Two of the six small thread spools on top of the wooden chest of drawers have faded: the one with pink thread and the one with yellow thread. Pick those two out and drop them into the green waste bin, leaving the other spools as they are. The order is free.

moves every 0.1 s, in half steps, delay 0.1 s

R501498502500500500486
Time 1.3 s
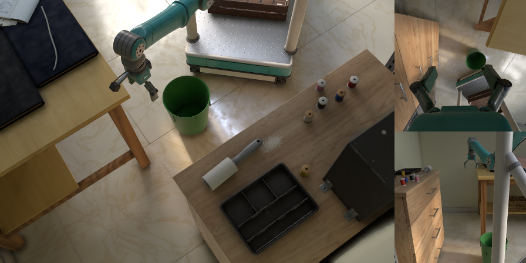C566 R430810417500600491426506567096

R506494502498500501500
R516486502493498504500
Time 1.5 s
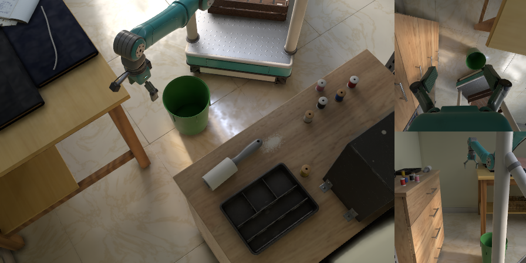C566 R430809417500600491426506567095

R534476503487496509500
R554464506482494514500
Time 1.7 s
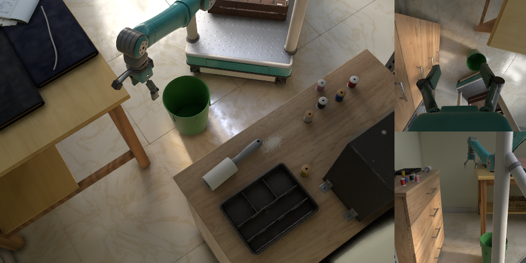C566 R434807418497599486425507566082

R575458507477490517500
R589456507475488518500
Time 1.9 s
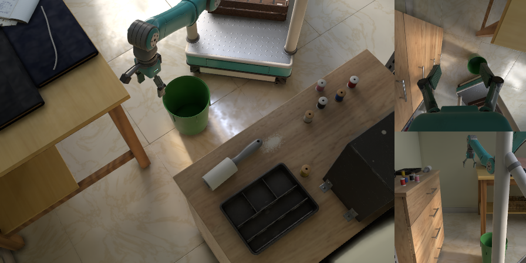C566 R441803418491597477422508562082

R597458507477488517500
R599460507480488513500
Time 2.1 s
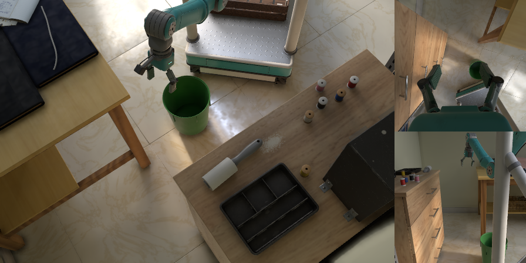C566 R452798419486594468419508558082

R601464508480486511500
R603468508483484510500
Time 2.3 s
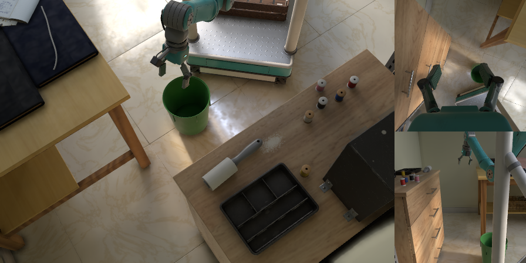C566 R463794420484590461416508553082

R605472509485484509500
R605474509485486509500
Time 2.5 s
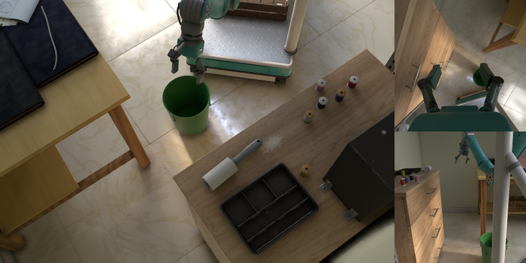C566 R474791421483587454413508548082

R605476509486484507500
R605480509488484507500
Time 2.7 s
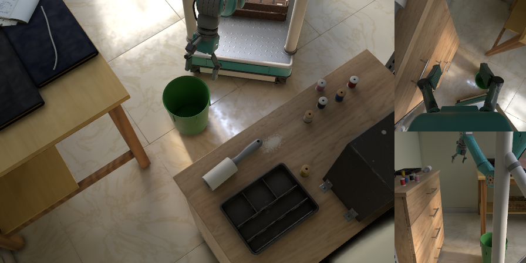C566 R486789422483584449410507543082

R605482509490482506500
R605484511490482506500
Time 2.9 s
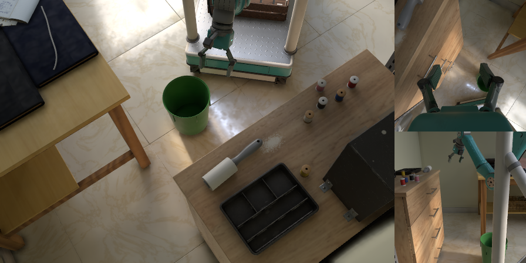C566 R497787422484582445407506536082

R605484511491482504500
R607486509491482504500
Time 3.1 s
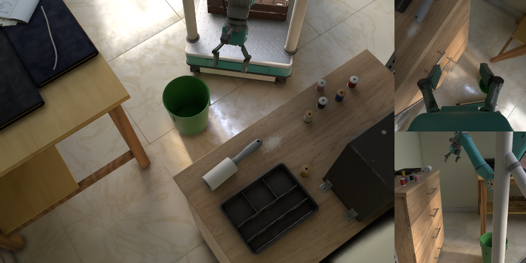C566 R509786423486579441405506530082

R607488509493482502500
R607490511493480502500
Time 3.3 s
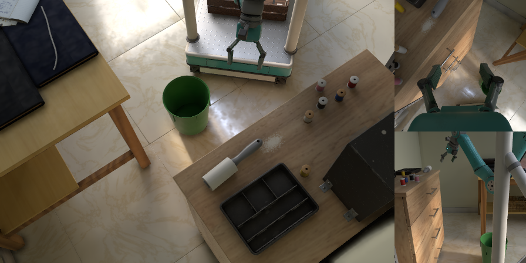C566 R520785424489577438403505523082

R607492511495480503500
R607492509495480503500
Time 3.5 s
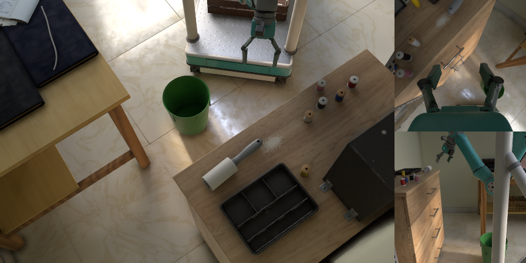C566 R532784425492576435401504516082

R607494509495480503500
R607496511497480503500
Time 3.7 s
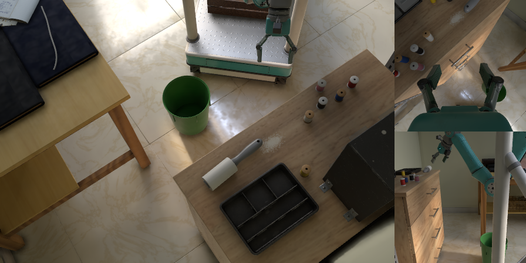C566 R544783426496575433400503509082

R605496511498482501500
R603496510498482501500
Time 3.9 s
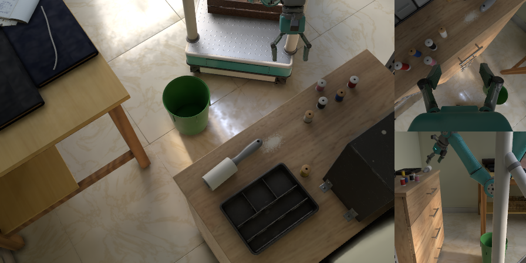C566 R556783427500574433400501502082

R593498510499484502500
R576500509499486502500
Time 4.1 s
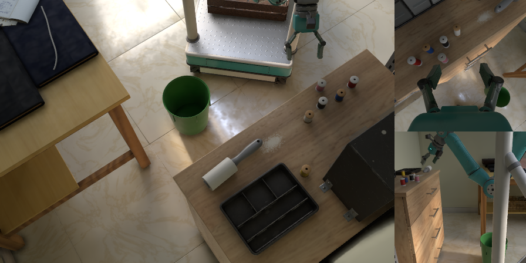C566 R566783428503574433400500496082

R556500508500488500500
R538498506500492500500
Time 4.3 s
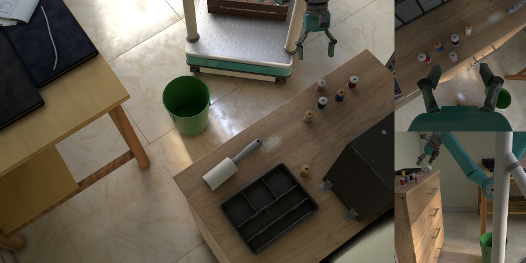C566 R573784429506574433400500492082

R520498503
hold
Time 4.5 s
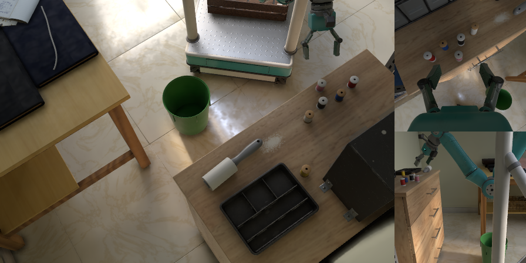C566 R575784429506574433400499490082

hold
hold
hold
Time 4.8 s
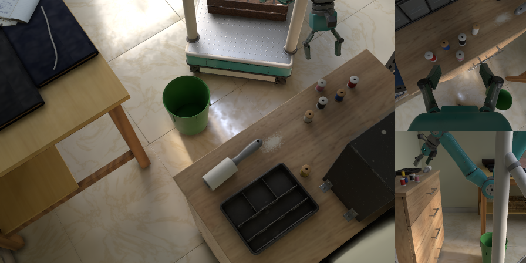C566 R575784429506574433400500490082

hold
R497494503
hold
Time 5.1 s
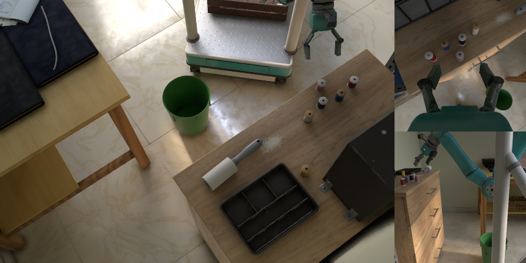C566 R575783429506574433400500490082

hold
R500500500500500500478
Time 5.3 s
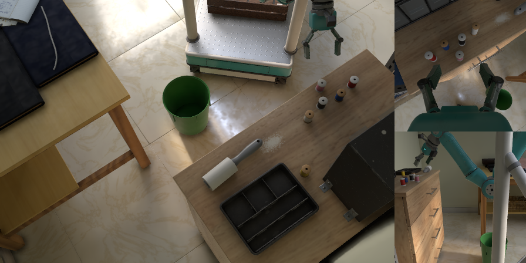C566 R575783429506574433400500490082

R502508494
R502520486
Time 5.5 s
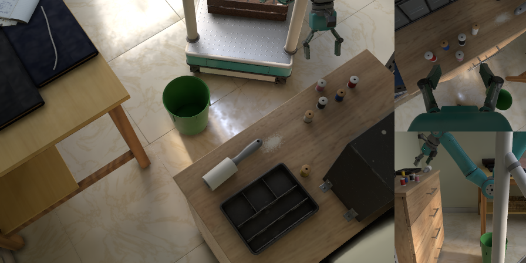C566 R575784429506574433400500490082

R503538472
R504554460
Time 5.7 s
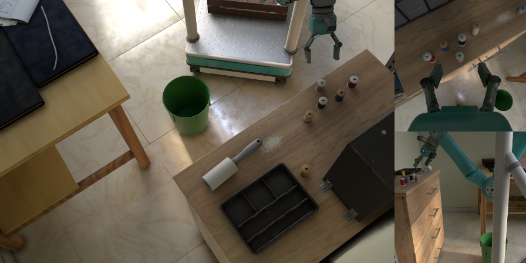C566 R576788425506574433400500490061

R505558458498498499500
R506554460
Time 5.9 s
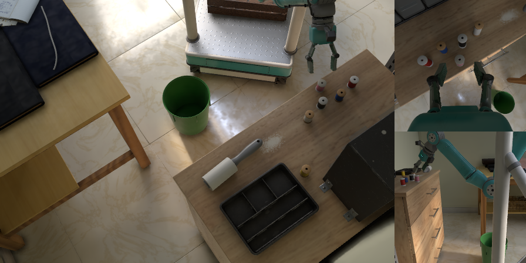C566 R576795420507574433401500490060

R504546468
R502536476
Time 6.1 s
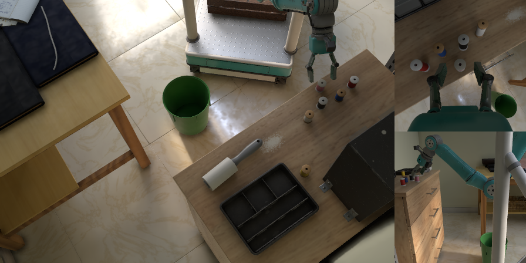C566 R577801417507574433401500489060

R500524484
R500514492
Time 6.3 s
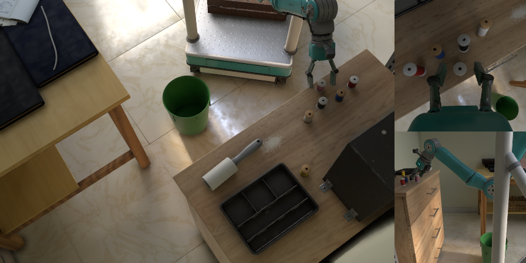C566 R577804414507574433401500489060

R501506498
hold
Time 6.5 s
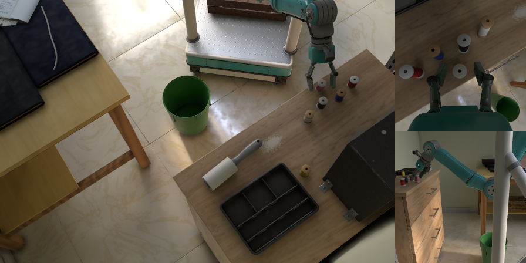C566 R577805414507574433401500489060

hold
R499496502
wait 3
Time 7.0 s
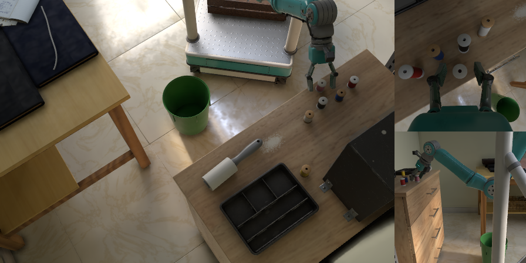C566 R577805414507574433401500489060

R501496502
hold
hold
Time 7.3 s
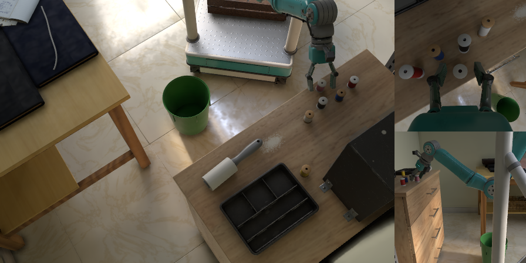C566 R577805414507574433401500489060

hold
R499496502500500500460
R499496502500500500460
R499498502500500500460
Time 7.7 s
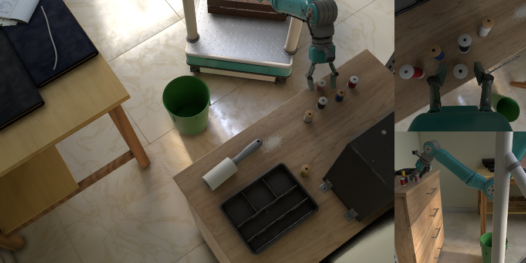C566 R577805414507574433401500489059

hold
R499498502500500500469
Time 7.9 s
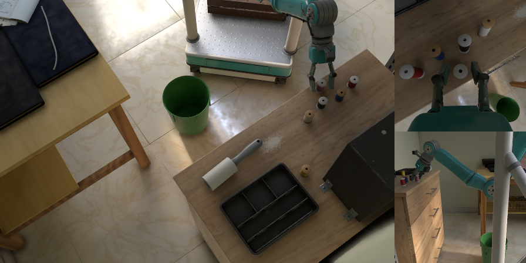C566 R577805414507574433401500489029

hold
hold
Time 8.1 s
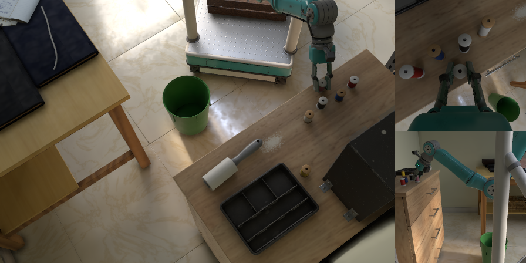C566 R577805414507574433401500489025

hold
R498488501
R498472501
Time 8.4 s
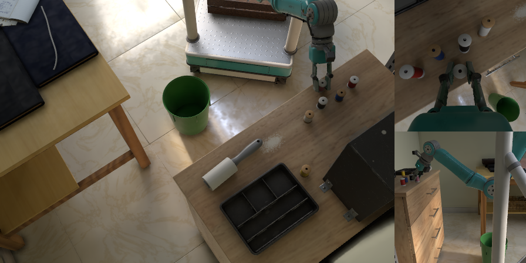C566 R577804414507574433401500489025

R497448503
R492424506
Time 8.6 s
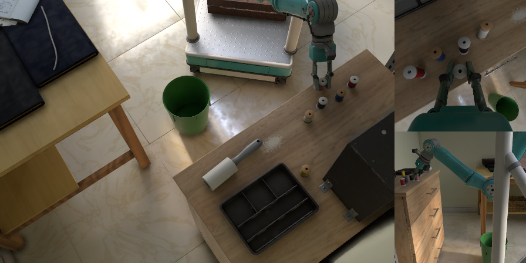C566 R577799414507574433401500489025

R485424511
R478446515
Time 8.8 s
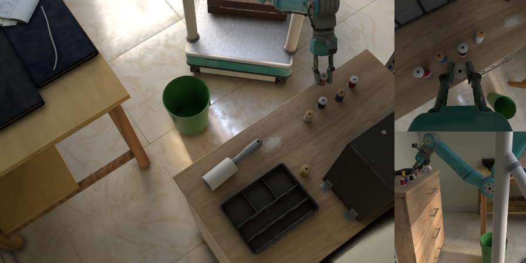C566 R576791415507574433401500489025

R480474513
R490490508
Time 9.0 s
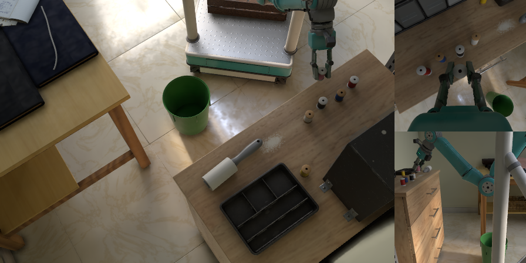C566 R573788416507574433401500489025

hold
hold
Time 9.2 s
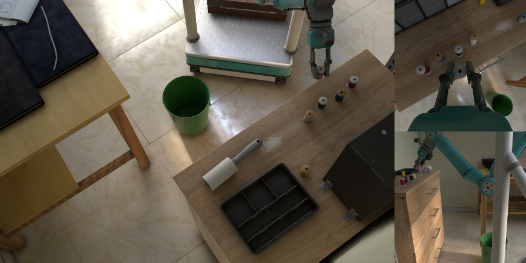C566 R573788416507574433401500489025

R487496511500502500500
R470498521500504500500
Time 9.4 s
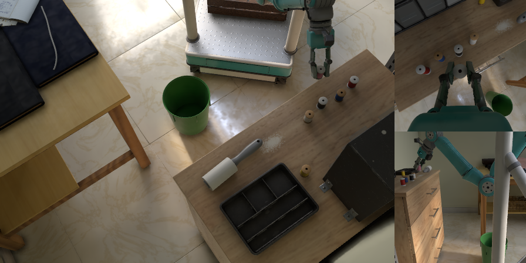C566 R572788417506574433401500490025

R446506533500508500500
R427518543500510500500
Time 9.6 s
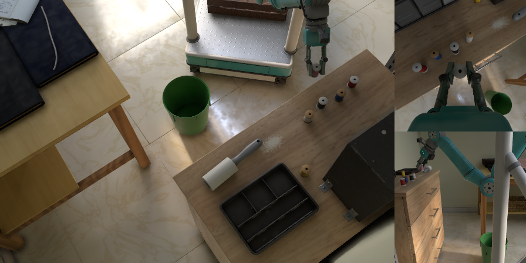C566 R567788420505574433400500492025

R417532551500512500500
R414542552500514500500
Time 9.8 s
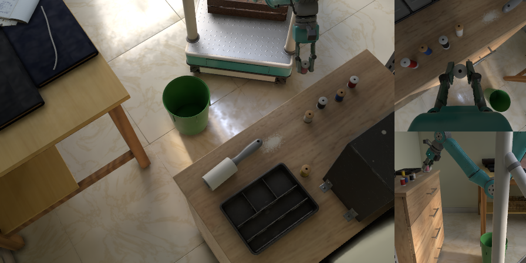C566 R558792426502574433400500497025

R415550550499516502500
R417556549499516502500
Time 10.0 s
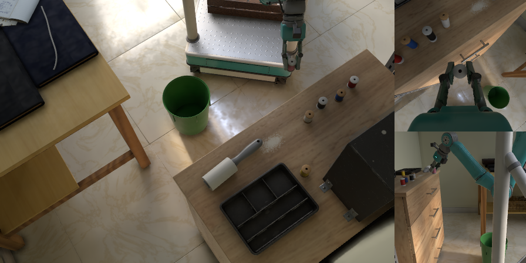C566 R548798431498574432400500502025

R420560547500514500500
R422564546500514500500
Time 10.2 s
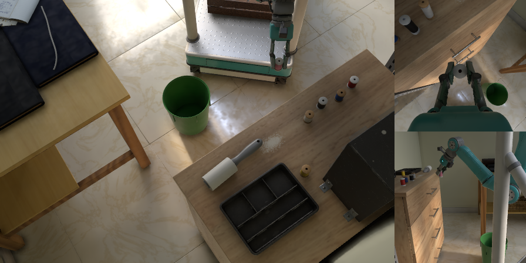C566 R539804436495574433400500507025

R424566544499516502500
R427570543499516502500
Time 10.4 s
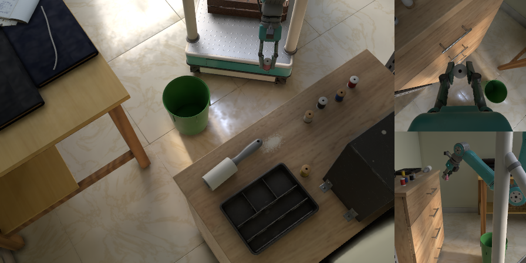C566 R531812440491574433401500513025

R429572544500516500500
R429574544500516500500
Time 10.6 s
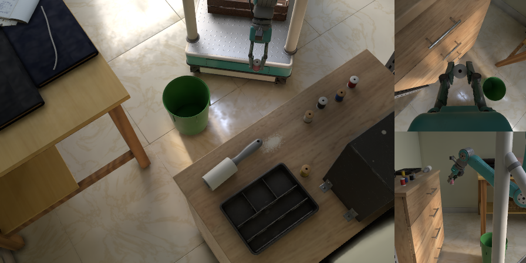C566 R523820445487574434402500519025

R431574542499516502500
R434576541499516502500
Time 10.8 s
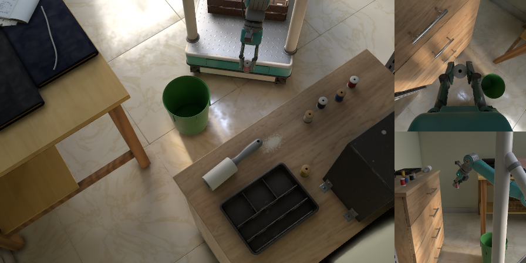C566 R515828449483574434403500524025

R434576541500518500500
R434578541500518500500
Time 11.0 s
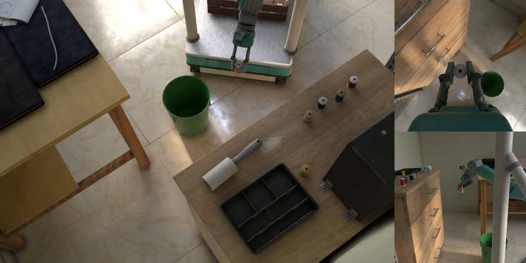C566 R508837454479574436405500531025

R434578539499516502500
R437580537499516502500
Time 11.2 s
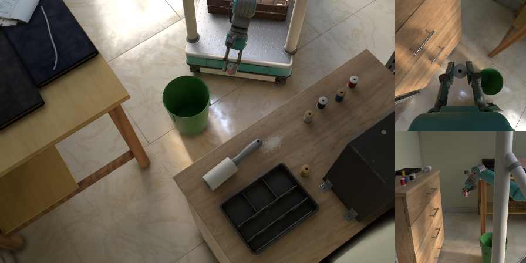C566 R501846458476574437407500536025

R439582538499518502500
R439582538500518500500
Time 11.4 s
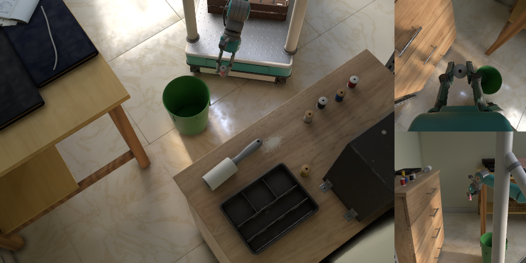C566 R494855462471574439409500542025

R439584536500518500500
R439584536499518502500
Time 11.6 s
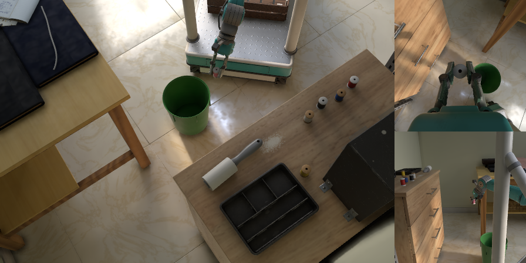C566 R487865465468574441412500548025

R441584536499518502500
R441586534500516500500
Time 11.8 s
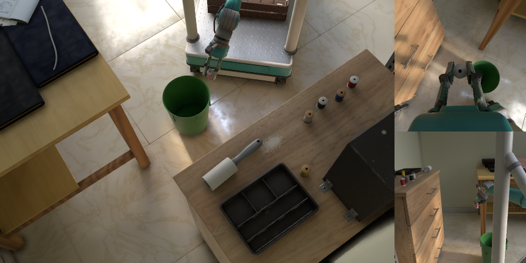C566 R481874469464573443416500554025

R444588533500516500500
R444588533499516502500
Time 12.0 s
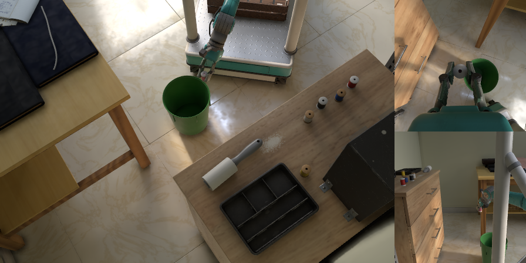C566 R475884473461574445419500558025

R444588531499516502500
R446588532500516500500
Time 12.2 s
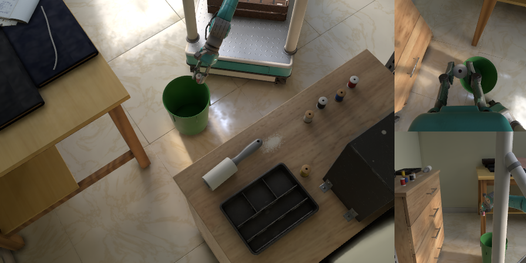C566 R469894476457573447422500563025

R449590530500516500500
R449590528499516502500
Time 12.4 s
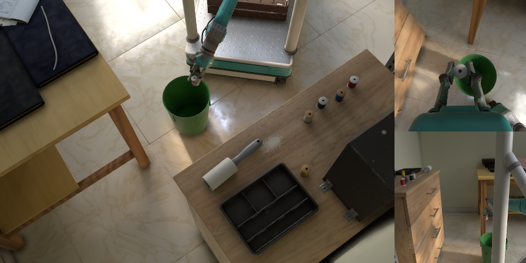C566 R463904480454573449426500567025

R452592527499516502500
R454588525502514501500
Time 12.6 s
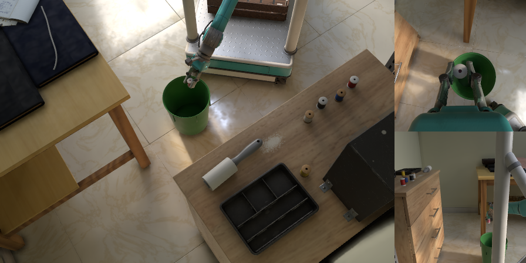C566 R458915483451573452430500572025

R461578521502512501500
R469566515500508500500
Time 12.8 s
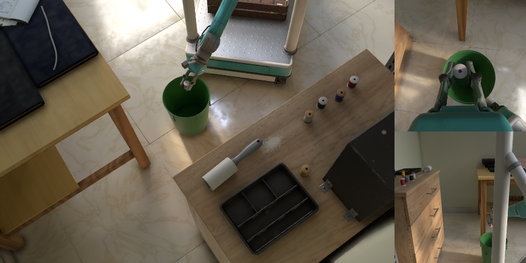C566 R453924485449573454433500575025

R480548511500506500500
R488530507
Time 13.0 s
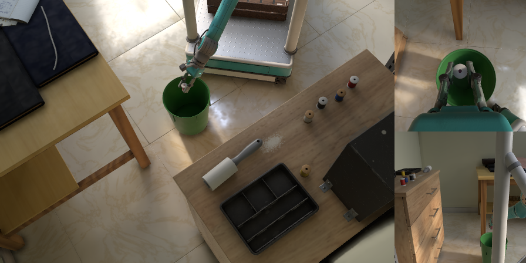C566 R451930487448573455435500576025

R495512503
hold
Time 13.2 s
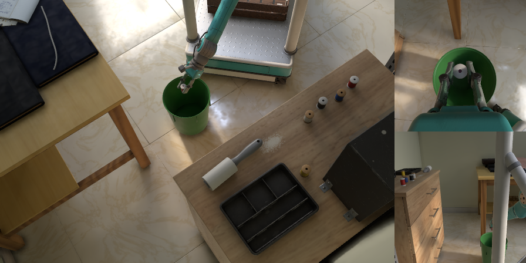C566 R450932487448573456435500576025

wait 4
R500498500
hold
hold
R500498500500500500540
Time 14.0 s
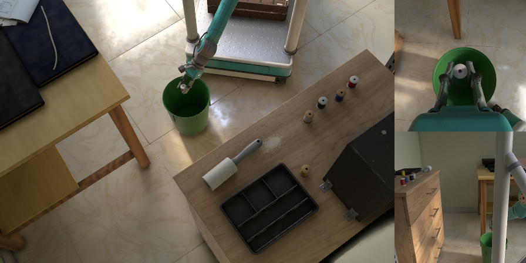C566 R450932487448573456435500576025

R500496500500500500540
R500494500500500500540
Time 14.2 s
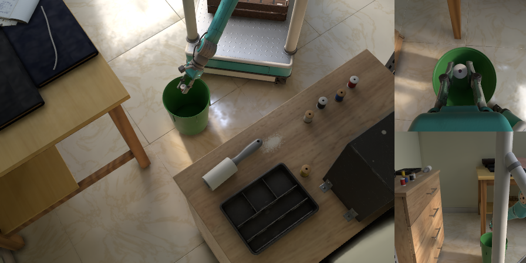C566 R450931487448573456435500576028

R500490500500500500540
R505478497500498500540
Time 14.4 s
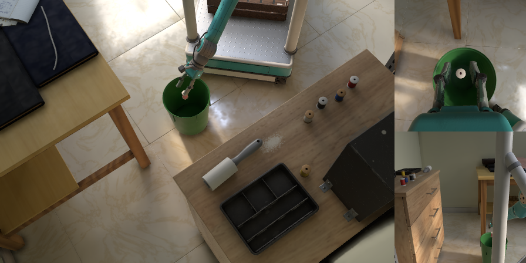C566 R450931487448573456435500576060

R512462493500496500500
R521440485500494500500
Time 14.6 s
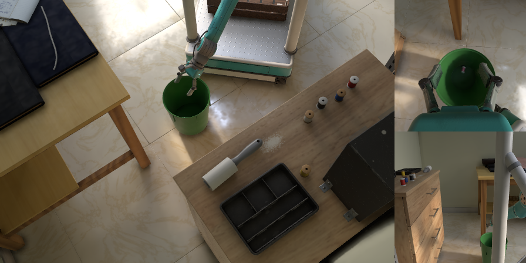C566 R452927486448573455434500575081

R525422475500492500500
R533410469500490500500
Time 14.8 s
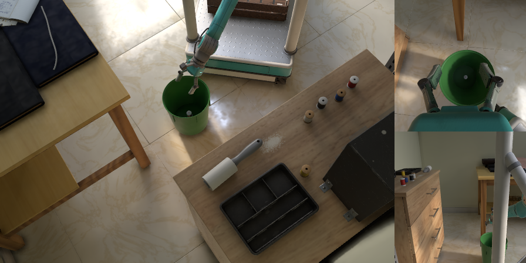C566 R454919483450573454432500574081

R536404466498488501500
R536404464498486501500
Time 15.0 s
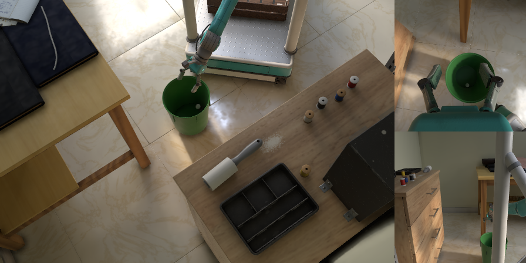C566 R458908479451573452429500571081

R539404463500486500500
R539404461500486500500
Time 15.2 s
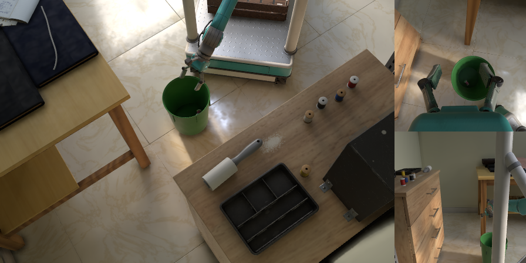C566 R462898475454573449426500567081

R541406461498488499500
R542406459498488499500
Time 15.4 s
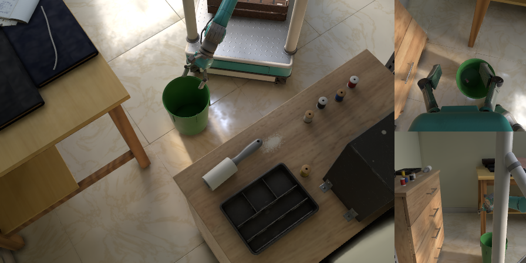C566 R467888471456573447423500563081

R542406459500486500500
R544408460500486500500
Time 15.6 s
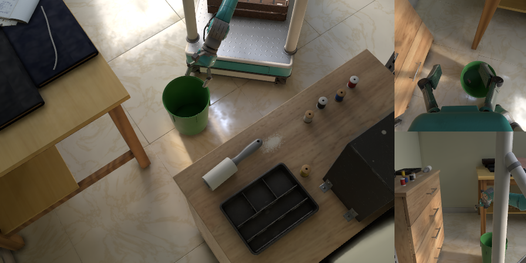C566 R472878467459573445420500559081

R544408458498486499500
R545410456498486499500
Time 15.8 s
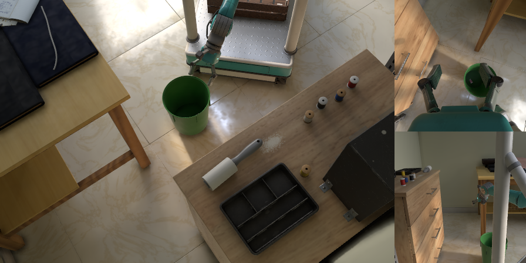C566 R477868462462573443417500555081

R545410456498488499500
R546412456499488502500
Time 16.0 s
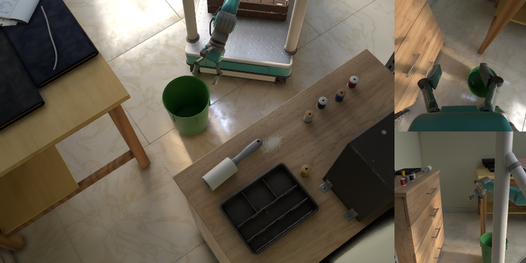C566 R482858457464572441414500551081

R547412454500486500500
R549412453498486499500
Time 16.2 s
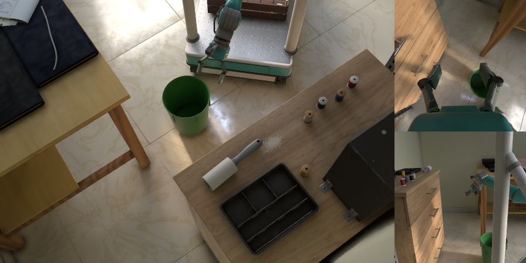C566 R487849452467572439412499547081

R549414453498488499500
R549416453500488500500
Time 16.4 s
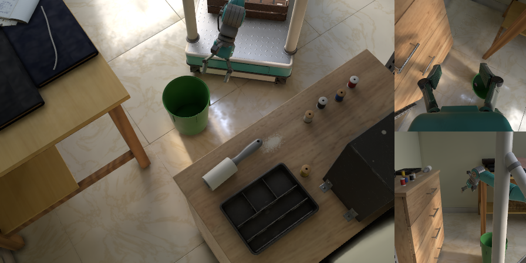C566 R492840447470572437410500543081

R552416451500486500500
R554418450498486499500
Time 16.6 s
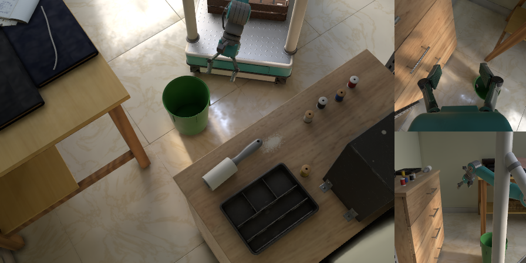C566 R498831442473572436408499538081

R555420448498488499500
R555422448500488500500
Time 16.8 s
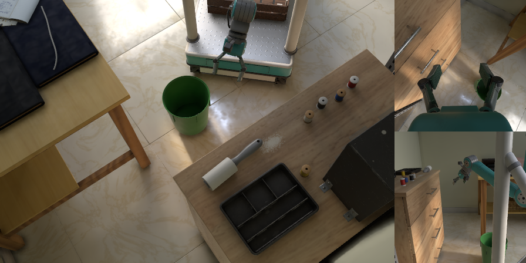C566 R504822436476571434406499534081

R557422447501488498500
R558424445499488498500
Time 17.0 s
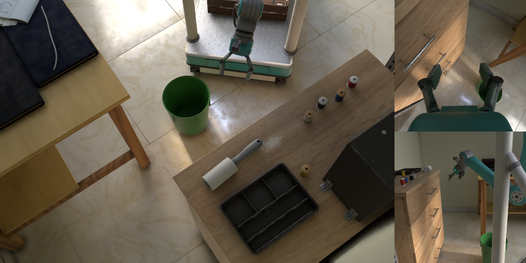C566 R510814430479572434405499530081

R560426445498488499500
R560430445500488500500
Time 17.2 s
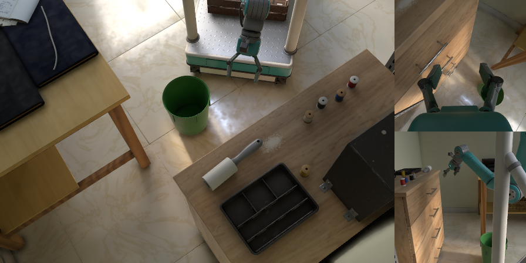C566 R517806424482571432403500526081

R563432442500490500500
R565434440498490499500
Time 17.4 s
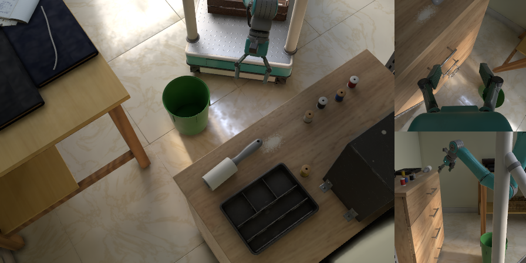C566 R524799417484571432403499522081

R565436440498488499500
R566440438500488500500
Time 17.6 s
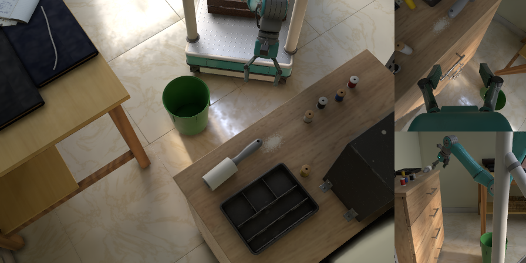C566 R531792411487571431402499518081

R568444437500490500500
R570450436498490499500
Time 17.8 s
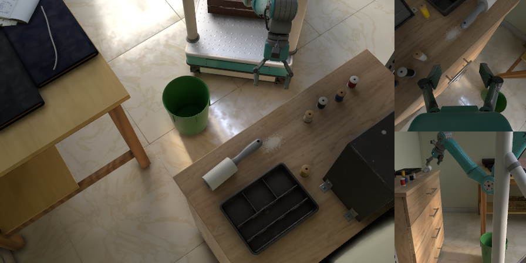C566 R539786404489571431401499514081

R571454434498490499500
R574460430499490498500
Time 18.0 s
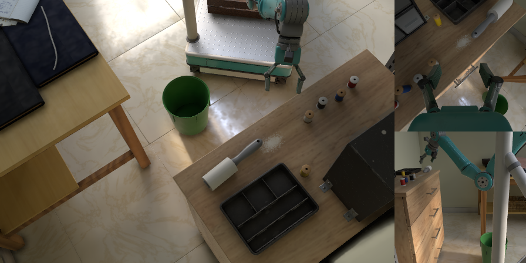C566 R546782396492571430401499511081

R576466431499490498500
R576474431498490499500
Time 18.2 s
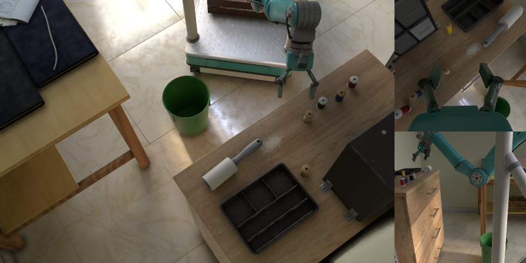C566 R555778388495571430400500507081

R573482432498490499500
R565490440498492499500
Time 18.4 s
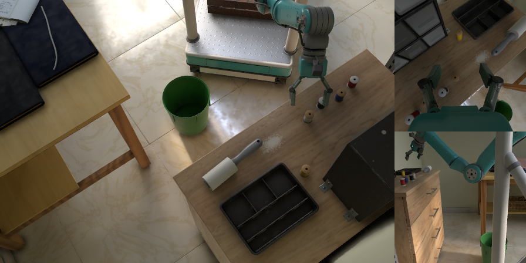C566 R563776380497571430400500504081

R554496450498494499500
R538498464498496499500
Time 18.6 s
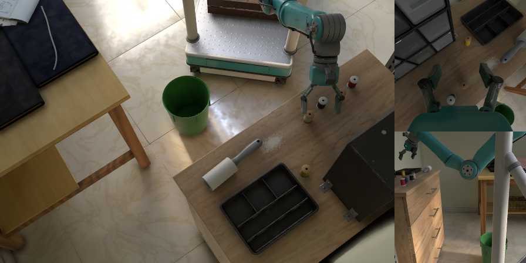C566 R569776375498571430400499502081

R524500477498496499500
R511500490
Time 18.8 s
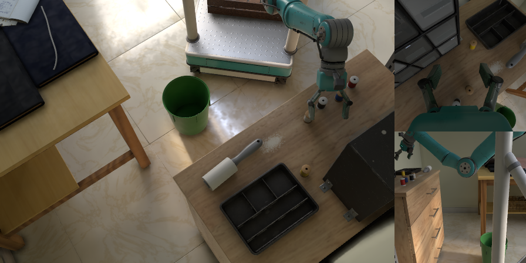C566 R572776372499571429400499500081

R502498499
hold
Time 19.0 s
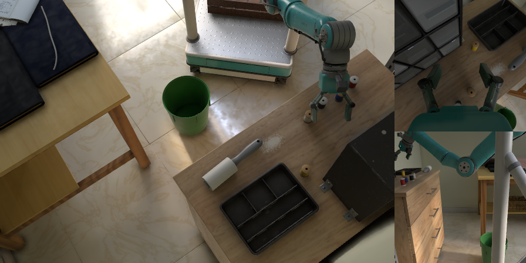C566 R573776371500570429400500500081

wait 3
R497496503
hold
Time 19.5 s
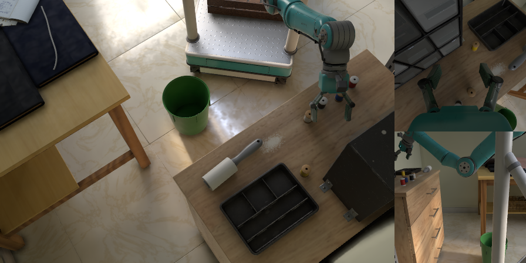C566 R573776371500570429400500500081

hold
R499498504
hold
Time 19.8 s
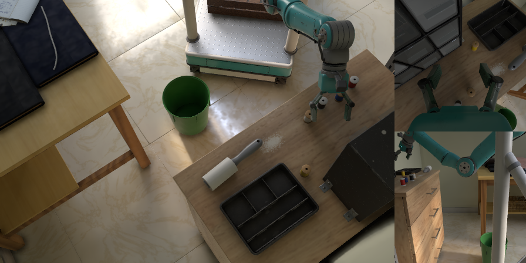C566 R573776372500570429400500500081

R498498501500500500467
R491502494500502500500
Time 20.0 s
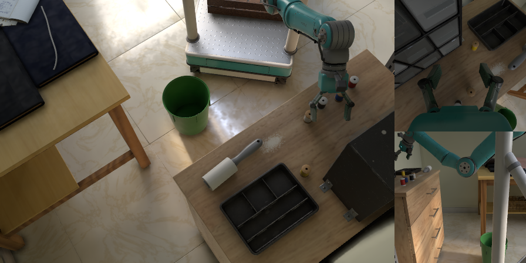C566 R573777372500570429400500500081

R483510485500504500500
R474522473500506500500
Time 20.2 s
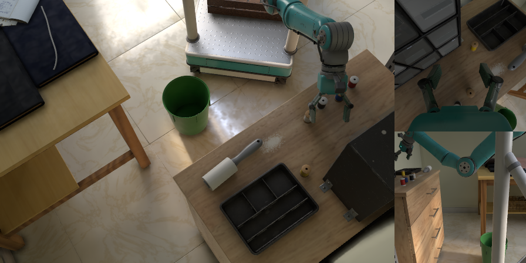C566 R571778370499571429400500501080

R465532460500510500500
R463540451500512500500
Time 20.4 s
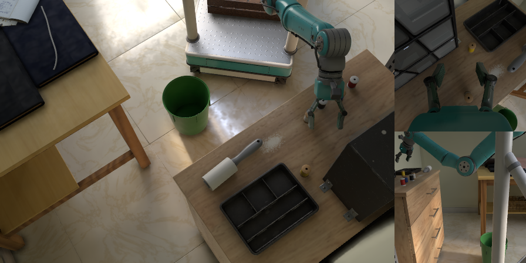C566 R567782365496571430400500505049

R466542448498512499500
R468542446498510499500
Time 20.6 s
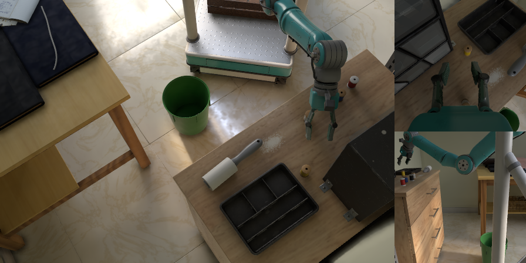C566 R564787359493571430400500509048

R470544447500508500500
R478542451
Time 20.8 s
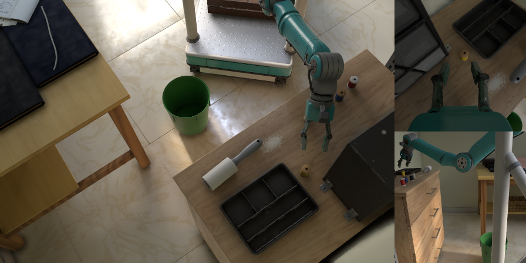C566 R561792353491571430401500513048

R484542459
R487536470
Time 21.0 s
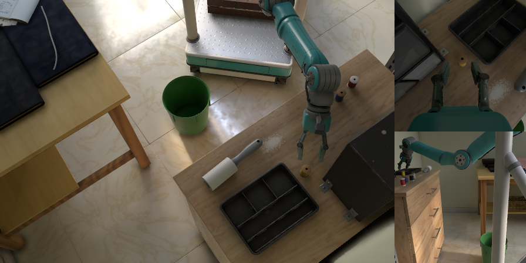C566 R559797348490571430401499513048

R491528477
R496518484
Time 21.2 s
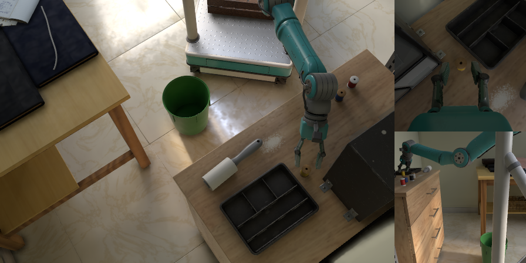C566 R558801345490571430401500513048

R498512493
R499504498
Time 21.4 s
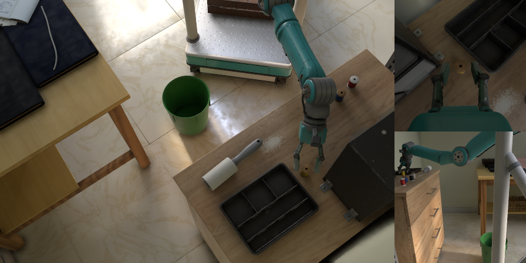C566 R558802344490571430401500513048

hold
hold
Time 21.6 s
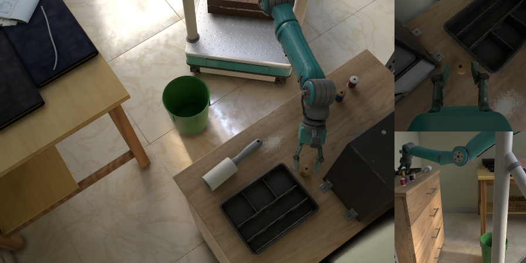C566 R558803344491571430401500513048

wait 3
R501496502
hold
hold
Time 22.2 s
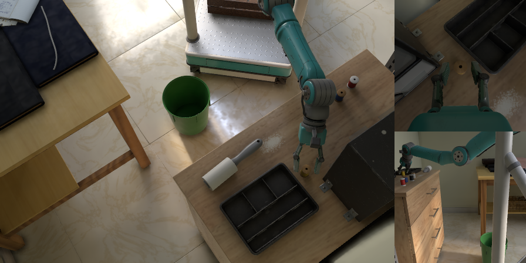C566 R558803344491571430401500513048

hold
R499496502500500500469
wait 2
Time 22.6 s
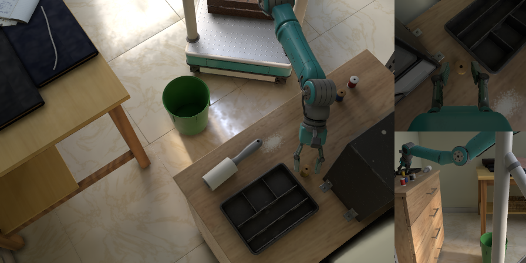C566 R558802344491571430401500513048

hold
hold
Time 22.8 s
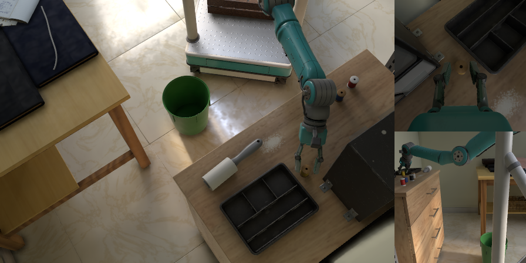C566 R558802344491571430401500513026

hold
hold
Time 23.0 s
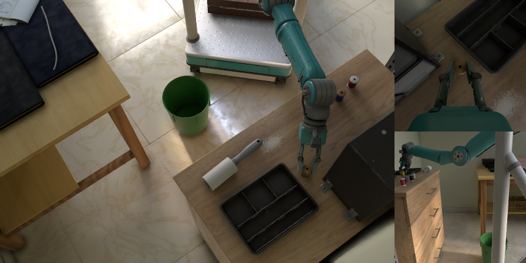C566 R558802344491571430401500513026

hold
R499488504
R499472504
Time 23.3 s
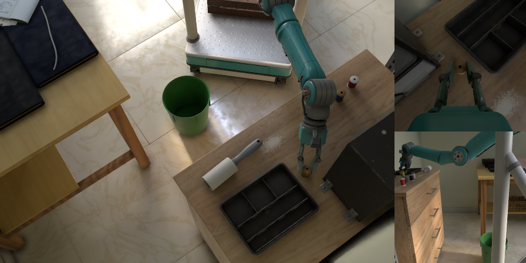C566 R558802344491571430401500513026

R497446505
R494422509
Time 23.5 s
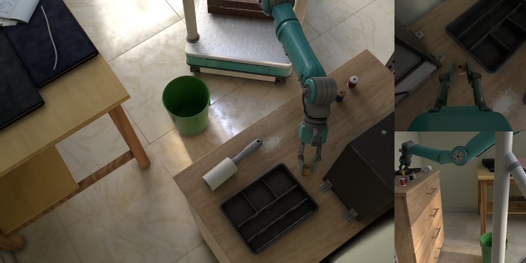C566 R558797344491571430401500513026

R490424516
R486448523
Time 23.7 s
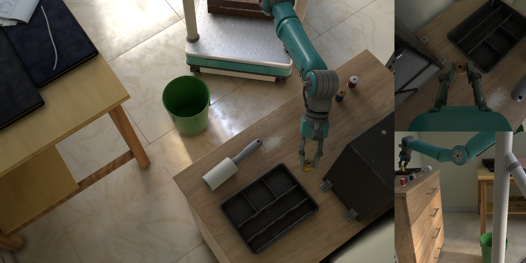C566 R557788346491571430401500513027

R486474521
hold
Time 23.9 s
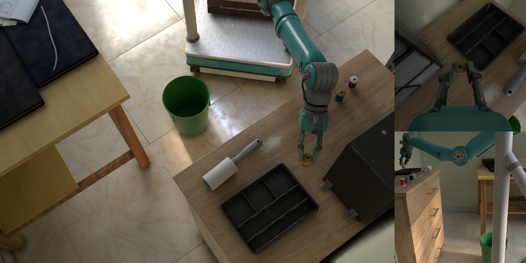C566 R555786348491571430401500513027

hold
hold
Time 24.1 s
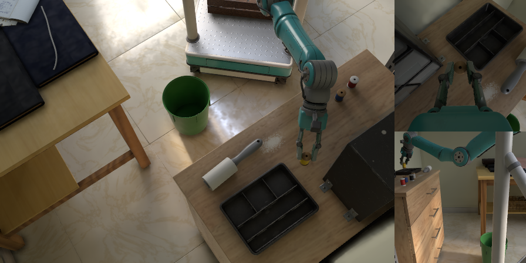C566 R555786348491571430401500513027

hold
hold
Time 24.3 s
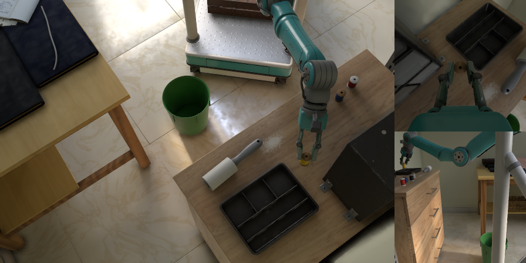C566 R555786348491571430401500513027

R487490519
R475484541500502500500
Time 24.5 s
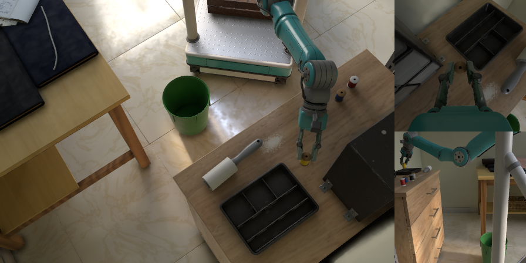C566 R554785349490571430401499513026

R456484565500506500500
R440484581500508500500
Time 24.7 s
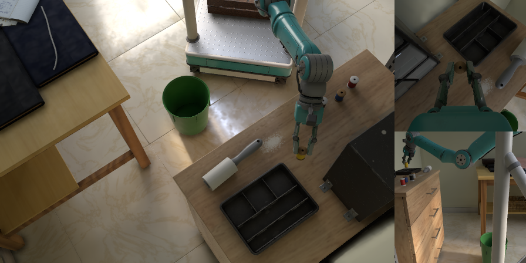C566 R550783356489571430401500515026

R428488595500508500500
R426494603502508501500
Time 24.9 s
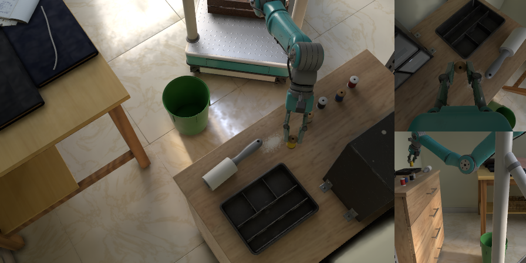C566 R543782366488571430401500517026

R423504604502510501500
R423512604502510501500
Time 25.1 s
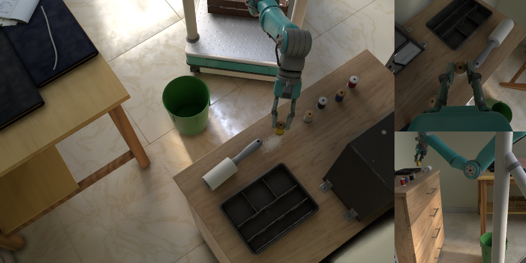C566 R535782377486571431402500520026

R422520602502510501500
R424528600502512501500
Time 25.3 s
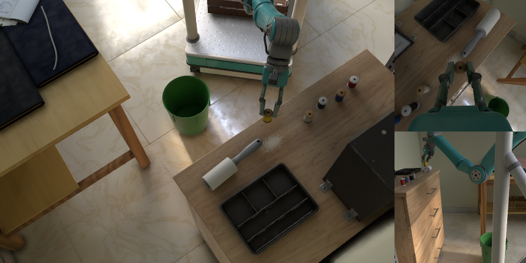C566 R526784388484571432403500523026

R426538601502512501500
R429544599502512501500
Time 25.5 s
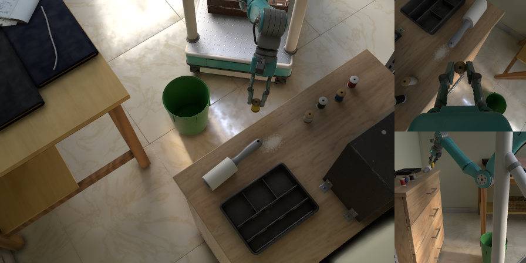C566 R519789398481571433404500527026

R430552595500512500500
R431560592500512500500
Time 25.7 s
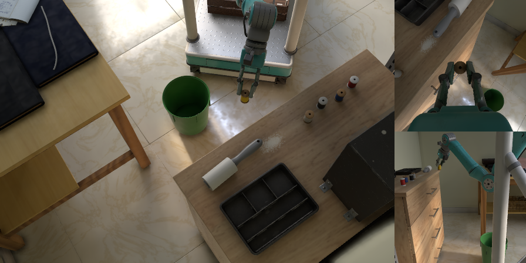C566 R511794408478571433405500531026

R434568588502512501500
R439572585502512501500
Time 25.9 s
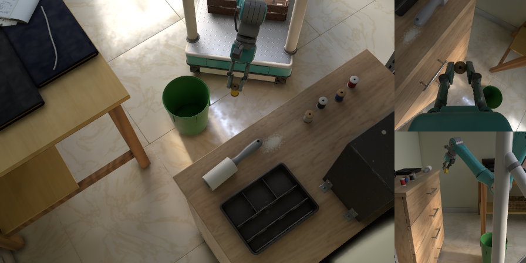C566 R504802418475571435406500535026

R441576584502512501500
R442580580500514500500
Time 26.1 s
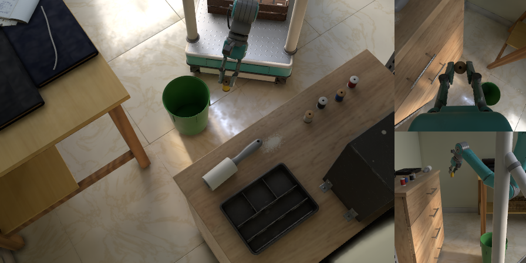C566 R497810427473572436408500539026

R445584575500514500500
R448588573500512500500
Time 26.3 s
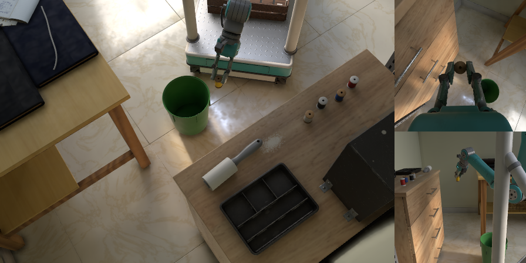C566 R491819435470572438410500544026

R448592571500512500500
R451594568501512502500
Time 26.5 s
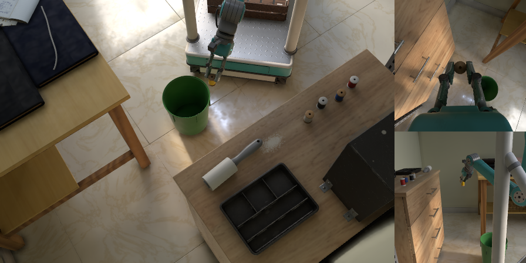C566 R485830442467572439412501548026

R454596565501512502500
R457598563500512500500
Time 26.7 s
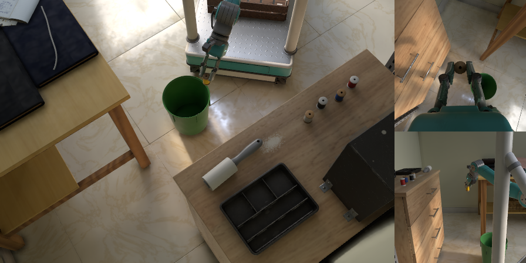C566 R480840449464572441414500552026

R457600561500514500500
R458602559500514500500
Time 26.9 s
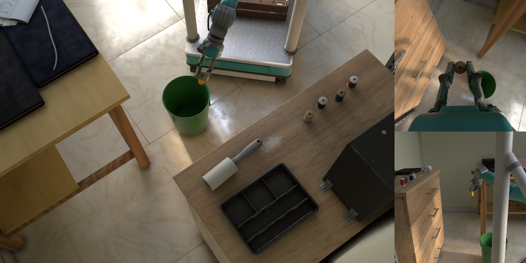C566 R475852456462572443417500556026

R461604556500512500500
R461606554500512500500
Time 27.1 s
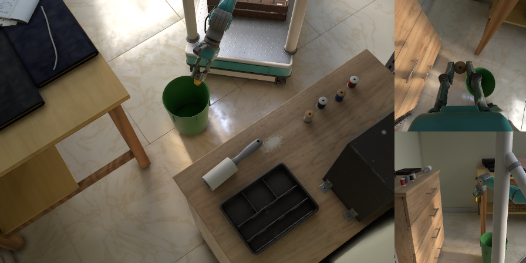C566 R471863462459572444420500559026

R462606552502512501500
R464608553502512501500
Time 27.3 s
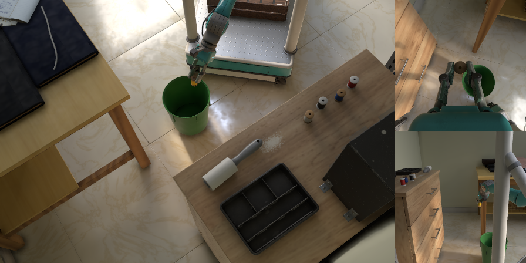C566 R467875467457573447422500563026

R466608551500512500500
R467608549500512500500
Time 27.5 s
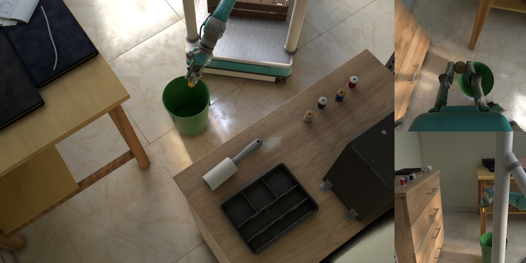C566 R463887473455573449425500566026

R466608545500512500500
R466610543500514500500
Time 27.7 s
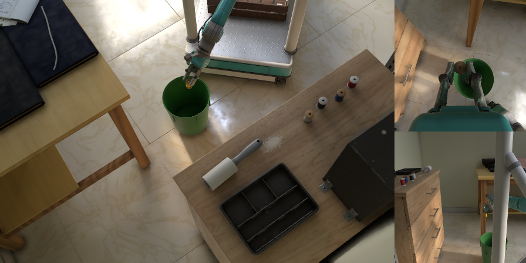C566 R459900478453573450428500569026

R468610543500514500500
R470606544502512501500
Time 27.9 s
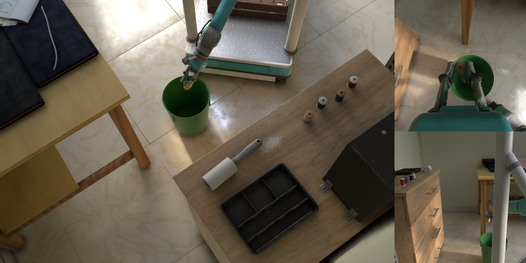C566 R456912483450573453432501573026

R472592536502510501500
R478576529500508500500
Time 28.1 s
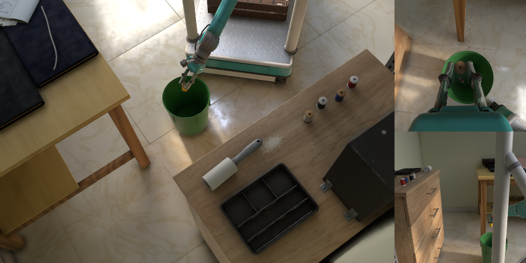C566 R453923487448573455434500575026

R484552521500506500500
R490532514500504500500
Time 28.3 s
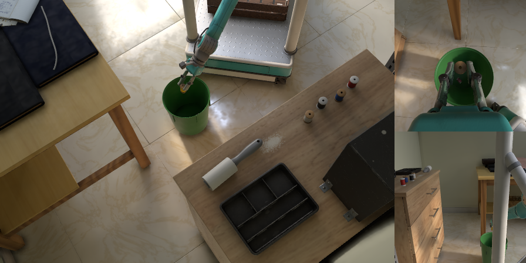C566 R451929489447573456436500577026

R494516507
R498502501500502500500
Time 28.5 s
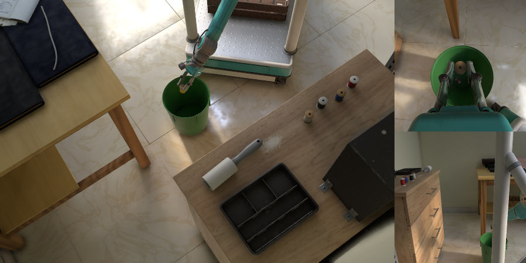C566 R450932490447573456437500577026

hold
hold
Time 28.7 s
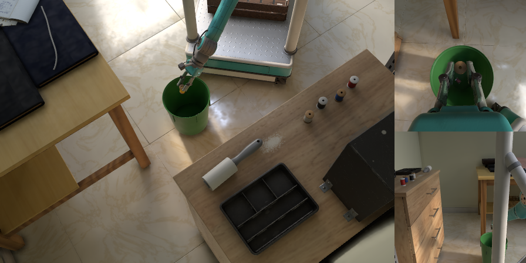C566 R450932490447573457437500578026

hold
hold
R500498500
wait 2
R500498500500500500540
R500496500500500500540
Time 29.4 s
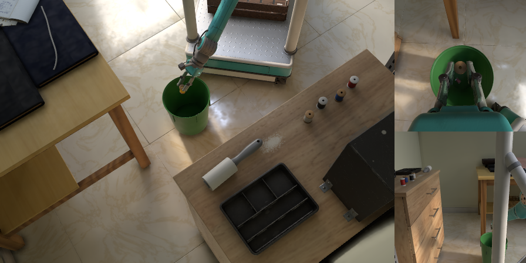C566 R450932490447573457437500578026

R500494500500500500540
R499490502500500500540
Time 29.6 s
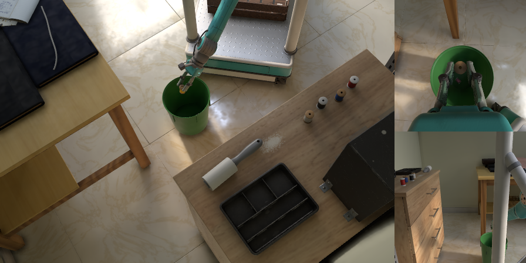C566 R450931490447573457437500578039

R501480502500500500540
R503466505500500500539
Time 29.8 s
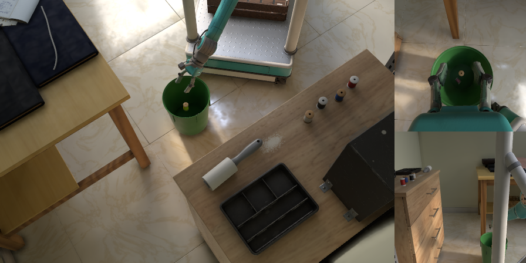C566 R450929490447573457437500578066

R506444508
R508426510
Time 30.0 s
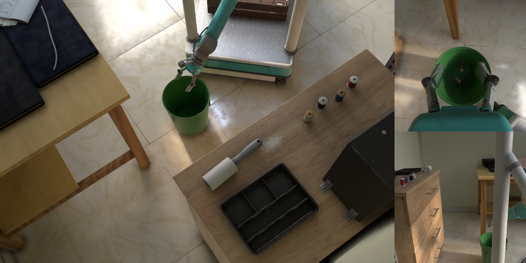C566 R451924491447573457437500578088

R510412511
R510408511
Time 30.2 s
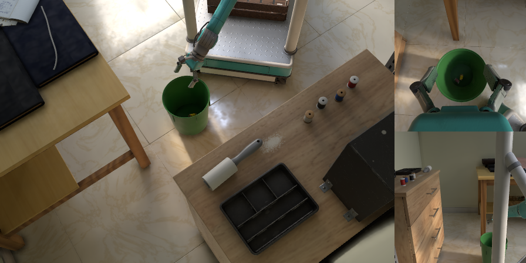C566 R452915492447573457437500578096

R508418510
R504434509
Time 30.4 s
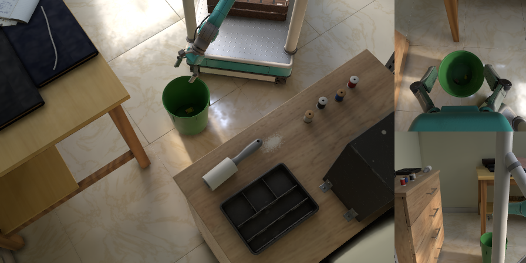C566 R453906493447573457437500578096

R502454507
R503470505
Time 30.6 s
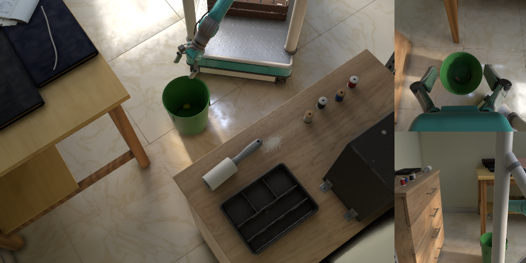C566 R453900494447573457437500578096

hold
R500494500
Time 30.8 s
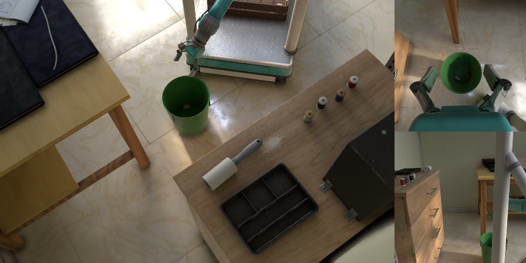C566 R453899494447573457437500578096

hold
hold
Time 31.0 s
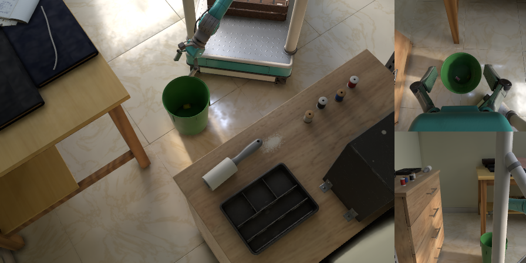C566 R453899494447573457437500578096

hold
hold
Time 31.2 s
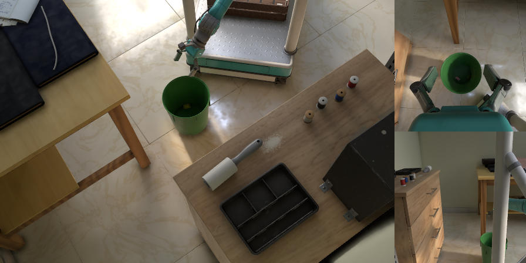C566 R453899494447573457437500578096

hold
hold
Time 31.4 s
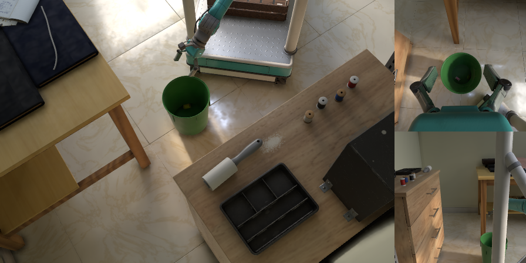C566 R453899494447573457437500578096

hold
hold
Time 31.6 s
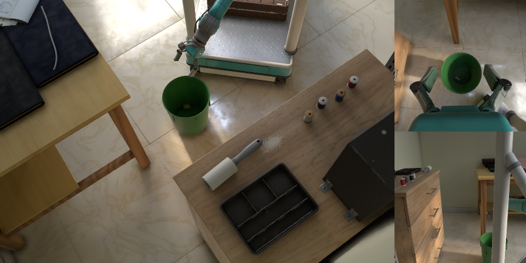C566 R453899494447573457437500578096

done
